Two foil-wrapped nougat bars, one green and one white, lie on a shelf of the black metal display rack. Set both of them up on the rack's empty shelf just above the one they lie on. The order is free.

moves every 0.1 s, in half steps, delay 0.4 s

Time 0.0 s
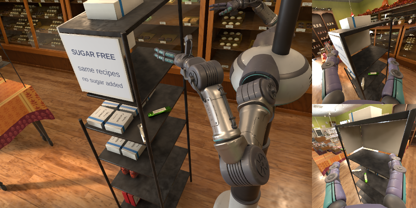C539 R553594512403507476476502597083t500450596i508549597m492549597e631632514 L501581403462507592590524536083t500550596i508451597m492451597e534619329

hold
R500504500 L500504500
R500512500e500512500 L500512500e500514500
R500524500e498526501 L500526500e498526501
R500538500e500538500 L500538500e500538500
R500548500e502546496 L500546500e503546498
R500550500e502548496 L500550500e506548499
R500544500e501544497 L500546500e503544498
R500538500e500538500 L500538500e500538500
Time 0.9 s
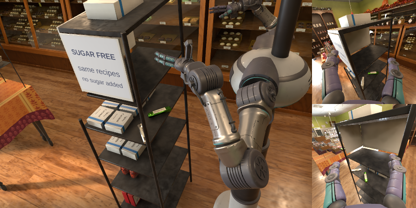C539 R553598512403507476476502597083t500450596i508549597m492549597e631635514 L501585403462507592590524536083t500550596i508451597m492451597e534622329

R500534500e501536502 L500534500e498536501
R500538500e501538502 L500536500e498538501
R500544500e500544500 L502542499e500544500
R500544500e500546500 L502544499e500544500
R500542500e500542500 L500542500e500542500
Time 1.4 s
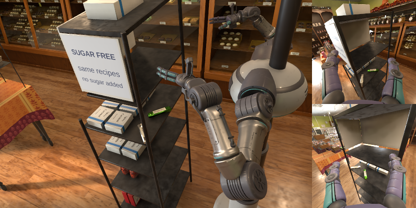C539 R553610512403507476476502597083t500450596i508549597m492549597e631647514 L501597403462507592590524536083t500550596i508451597m492451597e535634329

R500538500e500540500 L500540500e498540501
R500536500e500538500 L500538500e500538500
R502538499e500538500 L500538500e500538500
R502540499e500542500 L500540500e500540500
R500538500e498540501 L500538500e498540501
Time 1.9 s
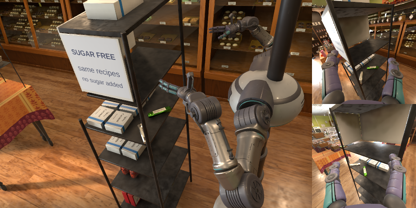C539 R553621512403507476476502597083t500450596i508549597m492549597e631658514 L501608403462507592590524536083t500550596i508451597m492451597e535645329

R500532500e498534504 L500530500e497534502
R500520500e499524505 L500520500e494524501
hold
hold
hold
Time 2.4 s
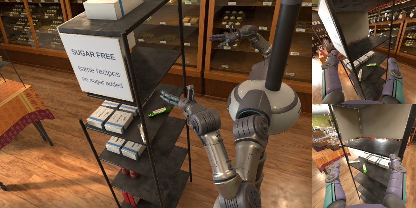C539 R553631512403507476476502597083t500450596i508549597m492549597e631668514 L501619403462507592590524536083t500550596i508451597m492451597e535655329

hold
R493506500501500495500
R484512496503500489500t500504500i500496500m500496500
R468522493505500481500t500508500i500493500m500493500
R456532489508500474500t500510500i500490500m500490500
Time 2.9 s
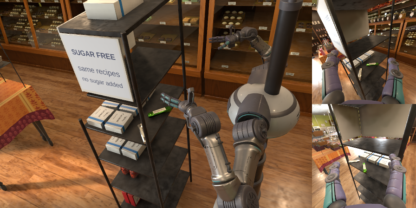C539 R553633511403507476476502597083t500450596i508549597m492549597e631671514 L501620403462507592590524536083t500550596i508451597m492451597e534658330

R446540487511500468500t500510500i500490500m500490500
R443544485512500465500t500509500i500490500m500490500
R440550484511500463500i500496500m500496500
R437554484511500463500i500496500m500496500
R433560481511500463500t500502501i500495500m500495500
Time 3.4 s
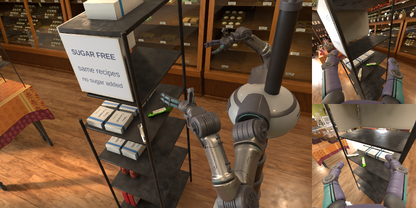C539 R544640509407527477476501597067t500461596i508539597m492539597e628663519 L501620403462507592590524536083t500550596i508451597m492451597e534658329

R431566478511500463500t500495500i500500499m500500499
R430572476509500464500t500499499i500500499m500500499
R430576476509500467500t500502499i500498500m500498500
R429578474507500473500t500516499i500488500m500488500
R429578474506500475500t500502500i500501500m500501500
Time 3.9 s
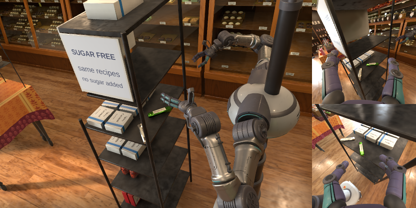C539 R527656505421559481476499597054t500465597i508531597m492531597e613646525 L501620403462507592590524536083t500550596i508451597m492451597e534658329

R431578473504502479500i500503500m500503500
R430576472504502484500i500506500m500506500
R426574469502504487500
R423570468501506490500
R424564470501506495500
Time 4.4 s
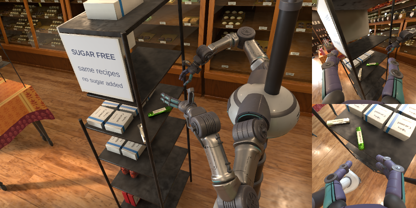C539 R508677498439578485476499597048t500470596i508529597m492529597e586636524 L501620403462507592590524536083t500550596i508451597m492451597e534658329

R429558470501506497500
R445544477499506498500
R462530483
R478516490501502502500
R488508495
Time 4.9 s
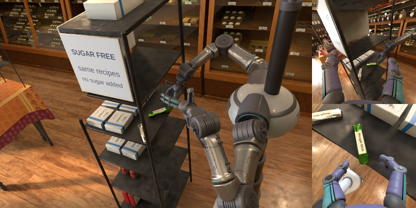C539 R490694491444582489479499598053t500467596i508532597m492532597e565639516 L501620403462507592590524536083t500550596i508451597m492451597e534658329

R496504498
hold
hold
hold
R491510501497502499500t500504500i500497500m500497500
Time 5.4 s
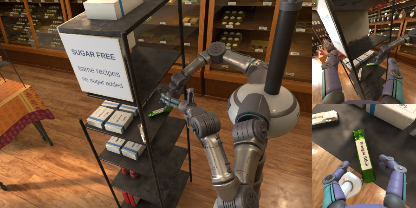C539 R483700487444582490482500598053t500467596i508532597m492532597e555644509 L501620403462507592590524536083t500550596i508451597m492451597e534658329

R483522498497504499500t500505500i500495500m500495500
R482530497500504500500
R485534497t500502500i500498500m500498500
R489526497t500506499i500495499m500495499
R495516499t500500499i500499500m500499500
Rt500502500i500497500m500497500
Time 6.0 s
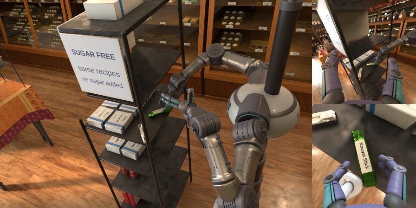C539 R480703487444582490484501599047t500471596i508529597m492529597e553647507 L501620403462507592590524536083t500550596i508451597m492451597e534658329

R502504499t500498500i500501500m500501500
Rt500502500i500498500m500498500
Rt500505500i500495500m500495501
Rt500509500i500492500m500491501
Rt500506500i500492500
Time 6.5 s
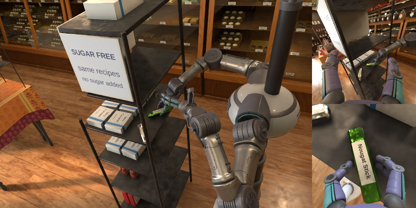C539 R478708486444582491484500599040t500474596i508525597m492525596e551650506 L501620403462507592590524536083t500550596i508451597m492451597e534658329

Rt500504500i500497500m500494500
Rt500508498i500494499m500490499
Rt500512496i500491497m500487497
Rm500488498
Rt500511496i500488497m500489498
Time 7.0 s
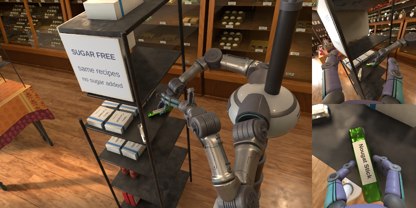C539 R478707486444582491484500599030t500480596i508519597m492524597e551650506 L501620403462507592590524536083t500550596i508451597m492451597e534658330

hold
R501502497t500510497
R502494499i500490497
R502486499
R505474501t500509497i500492498m500493499
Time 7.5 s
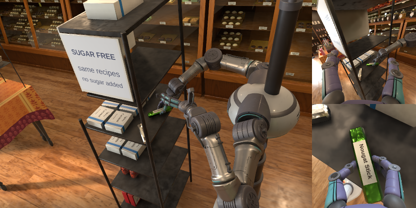C539 R478708486444582491484500599025t500483595i508518596m492521596e551650506 L501620403462507592590524536083t500550596i508451597m492451597e534658329

R508468502t500508498i500494499m500495500
R505476501
R503490501
Ri500493498m500494499
hold
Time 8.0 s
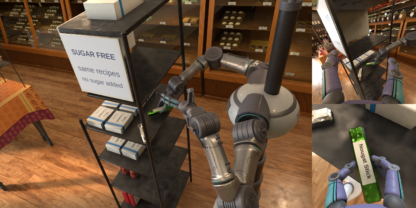C539 R479703486444582491484500599025t500483595i508518596m492520596e552647507 L501620403462507592590524536083t500550596i508451597m492451597e534658329

R502498499
R509490495499500498500
R520480486500498496500
R537462472502496492500
R551444461503496489500
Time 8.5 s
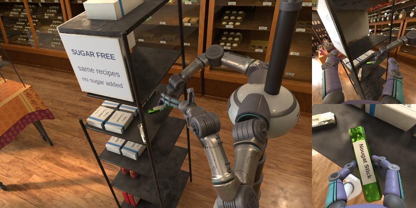C539 R480702487444582491484500599025t500482596i508518597m492520597e553646507 L501620403462507592590524536083t500550596i508451597m492451597e534658329

R558430457502496487500
R561420457502496487500
R555410463504498491500
R550404471504502495500e534448499
R541398478502506499500t500509497i500492498m500493498
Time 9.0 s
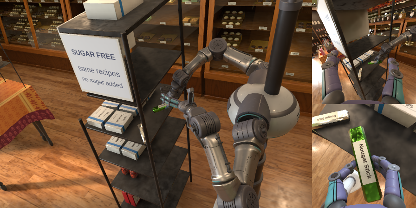C539 R490691479451587490482500598025t500482596i508518597m492520597e557636508 L501620403462507592590524536083t500550596i508451597m492451597e534658329

R533396485500508500500t500511496i500491497m500492498
R525392492501508502500t500512496i500490497m500491498
R517392502501512502500
R501400518500516504500
R483412533499518505500
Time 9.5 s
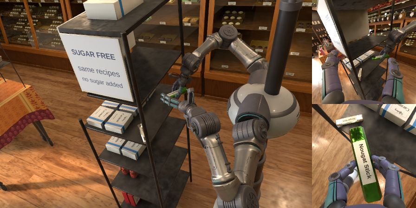C539 R502665472454589494484499599025t500482596i508518596m492520597e566622508 L501620403462507592590524536083t500550596i508451597m492451597e534659330

R462432550499522505500
R444450563500526507500
R433470572500526507500
R432484574500526507500
R433498576501526509500
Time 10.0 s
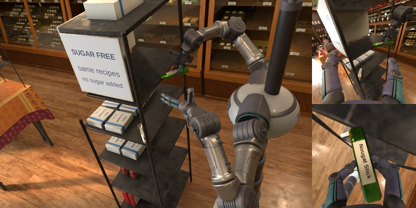C539 R502642476451587500497499600025t500483596i508517596m492520597e570615504 L501620403462507592590524536083t500550596i508451597m492451597e534659330

R437510574501524509500
R446528562501520506500t500508498i500494499m500495499
R457540546501516506500
R473540525
R484536509i500493498
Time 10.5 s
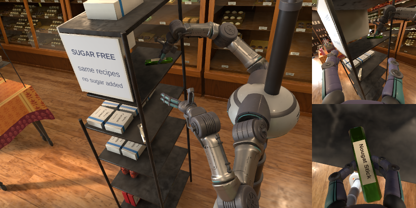C539 R484637496446584511521500598025t500483596i508517596m492520597e561618499 L501620403462507592590524536083t500550596i508451597m492451597e534659329

R494526501
R497516499
hold
hold
Rt500510497i500492498m500493499
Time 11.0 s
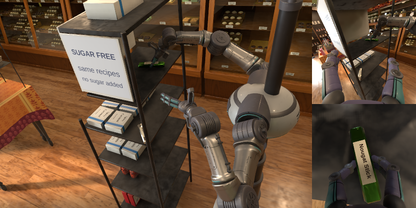C539 R476647504445582517529500596025t500482596i508518597m492520597e553625497 L501620403462507592590524536083t500550596i508451597m492451597e534659330

Rt500511496i500491498m500492499
Rt500509497i500493498m500493499
R502502499t500503500i500497500m500498500
Rt500499500i500501500m500501500
Rt500499500
R503500501t500499500i500501500m500501500
Rt500499500i500501500m500502500
R503498501t500497500i500503500m500504501
R504492500t500492500i500507500m500509501
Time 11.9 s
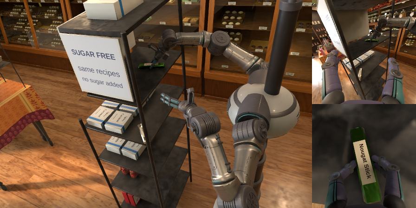C539 R476647504445582517529500596027t500481596i508519597m492521596e554625497 L501620403462507592590524536083t500550596i508451597m492451597e534659329

R506486499t500490500i500510500m500512500
R512472497t500490500i500510500
R520456495499498498500m500505500
R539442487497498495500m500501500
R556432477498500492500m500499500
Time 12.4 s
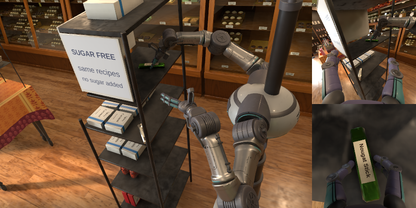C539 R477646504445582517529500596042t500474596i508525597m492529597e554625497 L501620403462507592590524536083t500550596i508451597m492451597e534659330

R570432466498502489500
R576438460497502488500
R573448459497500488500
R568458462498500489500
R551470472498500492500
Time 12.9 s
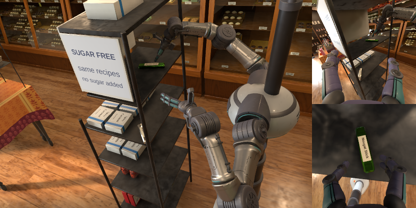C539 R486633500448584515529500596053t500467596i508532597m492533597e559619497 L501620403462507592590524536083t500550596i508451597m492451597e534659330

R532482484
R514492492
R505496497
hold
hold
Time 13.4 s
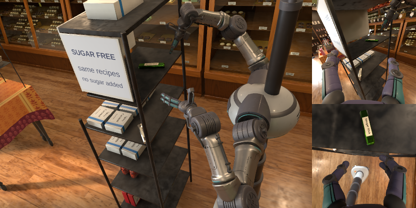C539 R503621491456589514529500596053t500467596i508532597m492532597e570609497 L501620403462507592590524536083t500550596i508451597m492451597e534659329

L497506506496498498500t500498500i500502500m500502500
L492512514491498493500t500495500i500505500m500505500
L485524525484496489500t500495500i500505500m500505500
L478538534479492484500t500496501i500503501m500503501
L473548541474490483500t500485502i500511502m500511502
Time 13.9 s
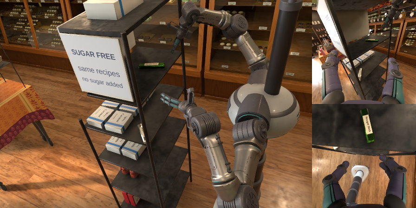C539 R504621490456589514529500596053t500467596i508532597m492532597e570609497 L501621403461508592590524536083t500550596i508451597m492451597e534658330

L472554547472490479500t500499500i500500499m500500499
L473560548471490478500t500493501i500506501m500506501
L474564550472488479500t500507498i500496498m500496498
L473568553472486479500i500497499m500497499
L474574555472486479500
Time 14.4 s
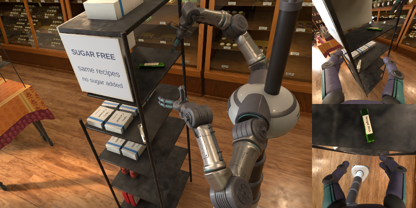C539 R504621490456589514529500596053t500467596i508532597m492532597e570609497 L496630411458528586591519537067t500538598i508460598m492460598e529652331

L474580555473484478500
L472584556476484479500
L472586556480482482500
L474588555483480482500e451490575
L473588553485480483500e455500577
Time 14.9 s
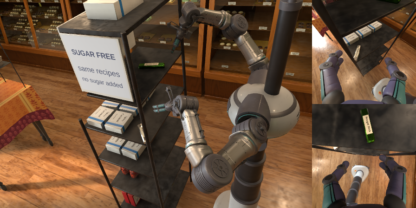C539 R504621490456589514529500596053t500467596i508532597m492532597e570609497 L489649425458557570589512544076t500544596i508457597m492457597e518641341

L469588553489478485500e459510580
L461584553491474489500
L455580550494472490500
L445572544498468492500
L435564536501464495500
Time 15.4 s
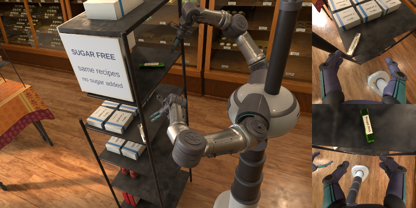C539 R504621490456589514529500596053t500467596i508532597m492532597e570609497 L480675440458576550580505559076t500545596i508457597m492457597e503637364

L433556521502464496500
L436546510502468499500
L449532500503474501500
L465520495503482501500
L481512495500488500500
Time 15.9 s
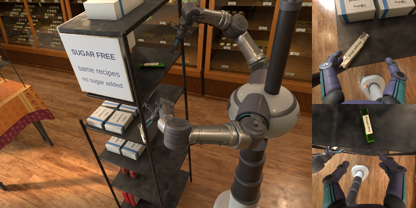C539 R504621490456589514529500596053t500467596i508532597m492532597e570609497 L467693450452580537562501578077t500545596i508457597m492457597e498642381

L489506497500494500500
L495502499
hold
hold
hold
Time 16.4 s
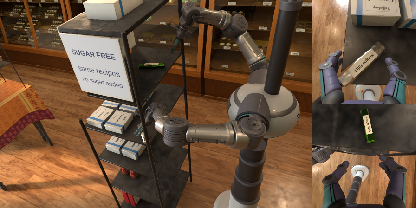C539 R504621490456589514529500596053t500467596i508532597m492532597e570609497 L456700450447580528547500588077t500545596i508457597m492457597e497648389

hold
L503512498t500497500i500501500m500501500
L505524497499502498500t500492501i500505501m500505501
R500500500 L503532498t500498500i500501500m500501500e498524501
L502532499500502500500t500497501i500503501m500503501
L502524499t500502500i500499500m500499500
L500514500
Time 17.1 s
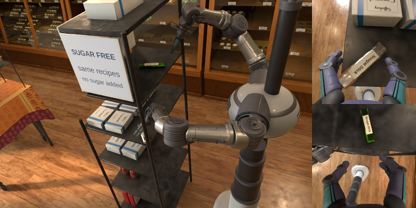C539 R504621490456589514529500596053t500467596i508532597m492532597e570609497 L456701450447580528546500589074t500543596i508458597m492458597e497649389

L500506500
hold
Lt500498500m500501500
Lt500495500i500504500m500504500
Lt500492500i500507500m500507500
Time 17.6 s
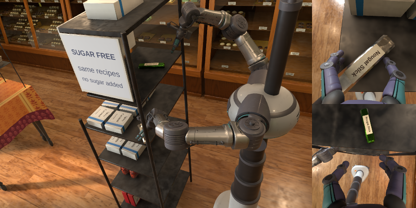C539 R504621490456589514529500596053t500467596i508532597m492532597e570609497 L456707450447580529548500588071t500541597i508459597m492459597e497653389

L500502500500500500500t500490500i500510500m500511500
Lt500492500i500510500m500512500
Lt500494499i500511499m500512500
Lt500496499i500511499m500513500
Lt500496500i500511500m500513501
Lt500494500i500511500m500513500
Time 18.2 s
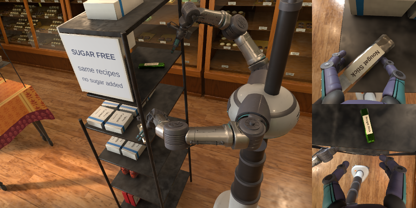C539 R504621490456589514529500596053t500467596i508532597m492532597e570609497 L456708450447580528548500588060t500534596i508465597m492462597e497653389

Lt500493500i500505500m500512500
Lt500504500i500505500m500499500
Lt500496499i500503499m500502500
Lt500491498i500507498m500506499
Lt500486497i500508497m500510499
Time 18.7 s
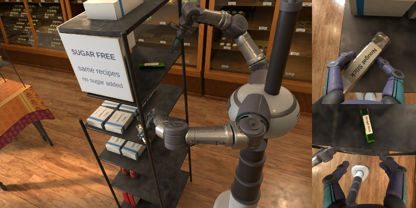C539 R504621490456589514529500596053t500467596i508532597m492532597e570609497 L456707450447580528547501588040t500527596i508481597m492472597e497653389

Li500509497m500511499
Lt500488498i500513496m500511499
Lm500511499
Li500513496
Lt500488497i500513496
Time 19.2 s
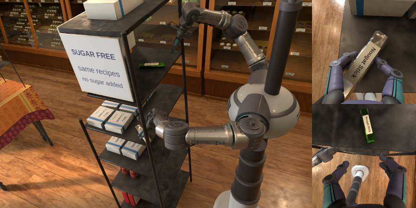C539 R504621490456589514529500596053t500467596i508532597m492532597e570609497 L456708450447580528548500588033t500523595i508484597m492475596e497653389

Lt500487497
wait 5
L503494501
L503484501
L500472500t500489497i500511497m500507499
L500468500t500491498i500509498m500504500
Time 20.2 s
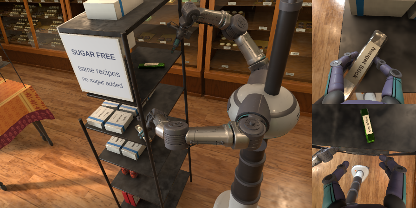C539 R504621490456589514529500596053t500467596i508532597m492532597e570609497 L456708450447580528548500588030t500522596i508485596m492477596e497653389

L500478500
L500490500m500505499
hold
hold
L510494506499502498500
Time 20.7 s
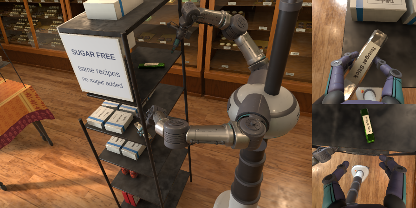C539 R504621490456589514529500596053t500467596i508532597m492532597e570609497 L456702450447580529548500588030t500523596i508485597m492478597e497650388

L521486513498504497500
L546472515497506495500
L567458512495510491500
L580448502495514491500
L584440493495514491500e506462471
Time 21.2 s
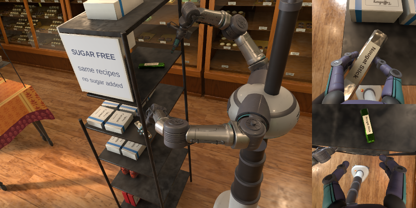C539 R504621490456589514529500596053t500467596i508532597m492532597e570609497 L458701451448581529548500588030t500523596i508485597m492478597e497649388

L582432489495514491500
L576424490496514493500t500489498i500510497m500506499
L565414492497512495500t500488497i500511496m500507499
L553406495498510497500t500487497i500512496m500508499
L540402497499510498500e520456491
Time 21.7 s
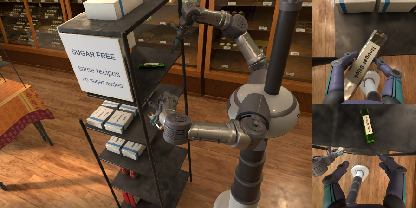C539 R504621490456589514529500596053t500467596i508532597m492532597e570609497 L478687451458586530558500581030t500523596i508485597m492478596e499639384

L530398499500508500500t500486496i500513495e519462493
L516394500503506501500i500512496m500508498e520462498
L504396502504504502500e520464502
L481410507504500502500e516472511
L460426512504498502500e511482523
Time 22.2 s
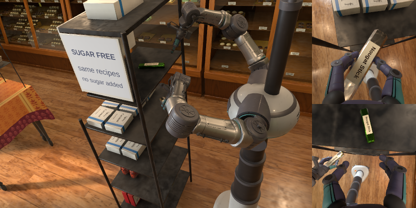C539 R504621490456589514529500596053t500467596i508532597m492532597e570609497 L491665450463587532565500576029t500523596i508486597m492479597e503628381

L439444519503496505500e506492534
L424460521503492505500
L416476524503492505500
L415488522504492507500
L415500522504490507500
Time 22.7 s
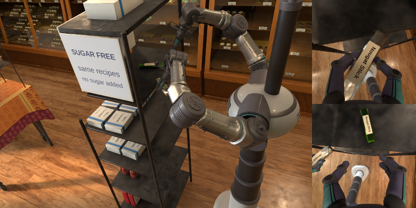C539 R504621490456589514529500596053t500467596i508532597m492532597e570609497 L486641452461585535566499575029t500522596i508486597m492479596e507620383

L419512520504490507500t500490498i500509497m500504499
L432526519504492507500
L451536515503494505500
L472538512
L489534509
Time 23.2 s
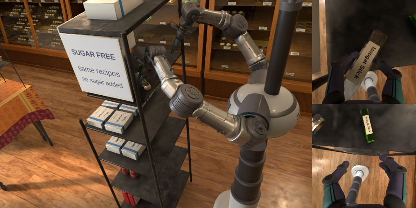C539 R504621490456589514529500596053t500467596i508532597m492532597e570609497 L462638458454582535560500580029t500523596i508486597m492479596e508623398

L498524504
L501514502e493510495
Le494508497
hold
hold
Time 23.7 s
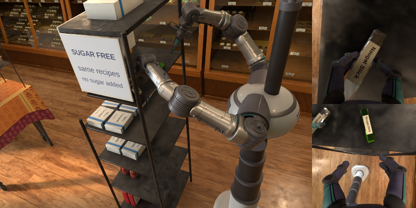C539 R504621490456589514529500596053t500467596i508532597m492532597e570609497 L455647461451580534558500582030t500523596i508486597m492479596e506628402

hold
L502500499t500495499i500505499m500502500
Lt500499500i500501500m500501500
L501500497t500501500i500499500m500499500
L501500497
L501498497t500501500i500499500m500498500
Li500499500m500498500
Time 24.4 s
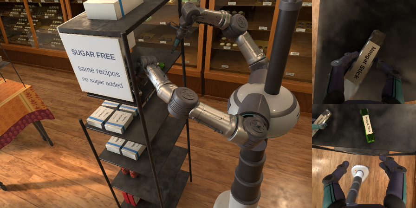C539 R504621490456589514529500596053t500467596i508532597m492532597e570609497 L455647462451580534558500582030t500523596i508486597m492478596e505629402

L502496499t500505500i500495500m500495500
L502494499t500507500i500489500m500492501
L502490499t500510500i500484500m500489501
L502486496t500510500i500484500m500488500
L507472489m500492500
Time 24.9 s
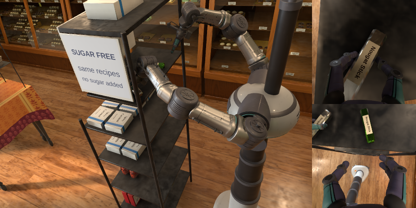C539 R504621490456589514529500596053t500467596i508532597m492532597e570609497 L455647461451580534558500582035t500526596i508483597m492476596e505628401

L514456480500498500500t500502499m500497499
L530442473498498497500
L551432468496498493500
L567432463495498491500
L577438462494498490500e519464466
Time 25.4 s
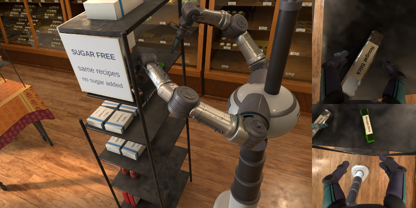C539 R504621490456589514529500596053t500467596i508532597m492532597e570609497 L456644460451580534558500582062t500537596i508466597m492463597e506627401

L578448463492498491500e520470470
L571456467493498492500e520474474
L553470476494498494500
L535482484
L517492493
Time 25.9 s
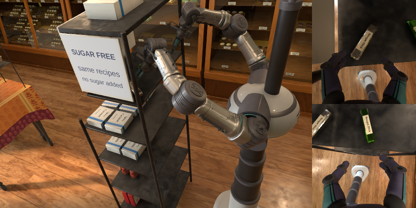C539 R504621490456589514529500596053t500467596i508532597m492532597e570609497 L472626450456585530556500583063t500537596i508464597m492463596e512615392

hold
hold
hold
hold
hold
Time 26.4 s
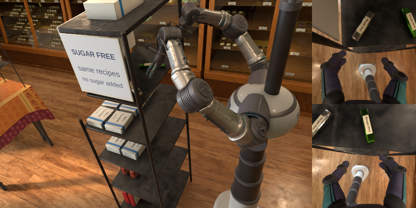C539 R504621490456589514529500596053t500467596i508532597m492532597e570609497 L482621446458587527555501583063t500537596i508464597m492463596e514612389

hold
hold
hold
hold
hold
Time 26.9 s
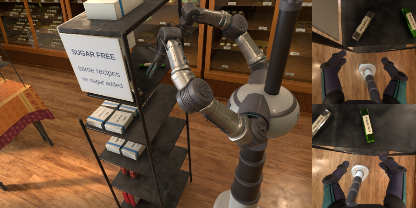C539 R504621490456589514529500596053t500467596i508532597m492532597e570609497 L482621446458587527555501583063t500537596i508464597m492463596e514612389

hold
hold
hold
hold
hold
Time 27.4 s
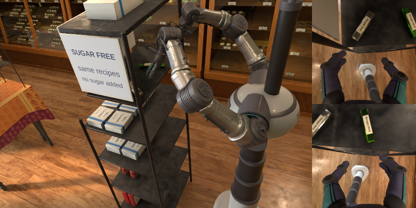C539 R504621490456589514529500596053t500467596i508532597m492532597e570609497 L482621446458587527555501583063t500537596i508464597m492463596e514612389

done
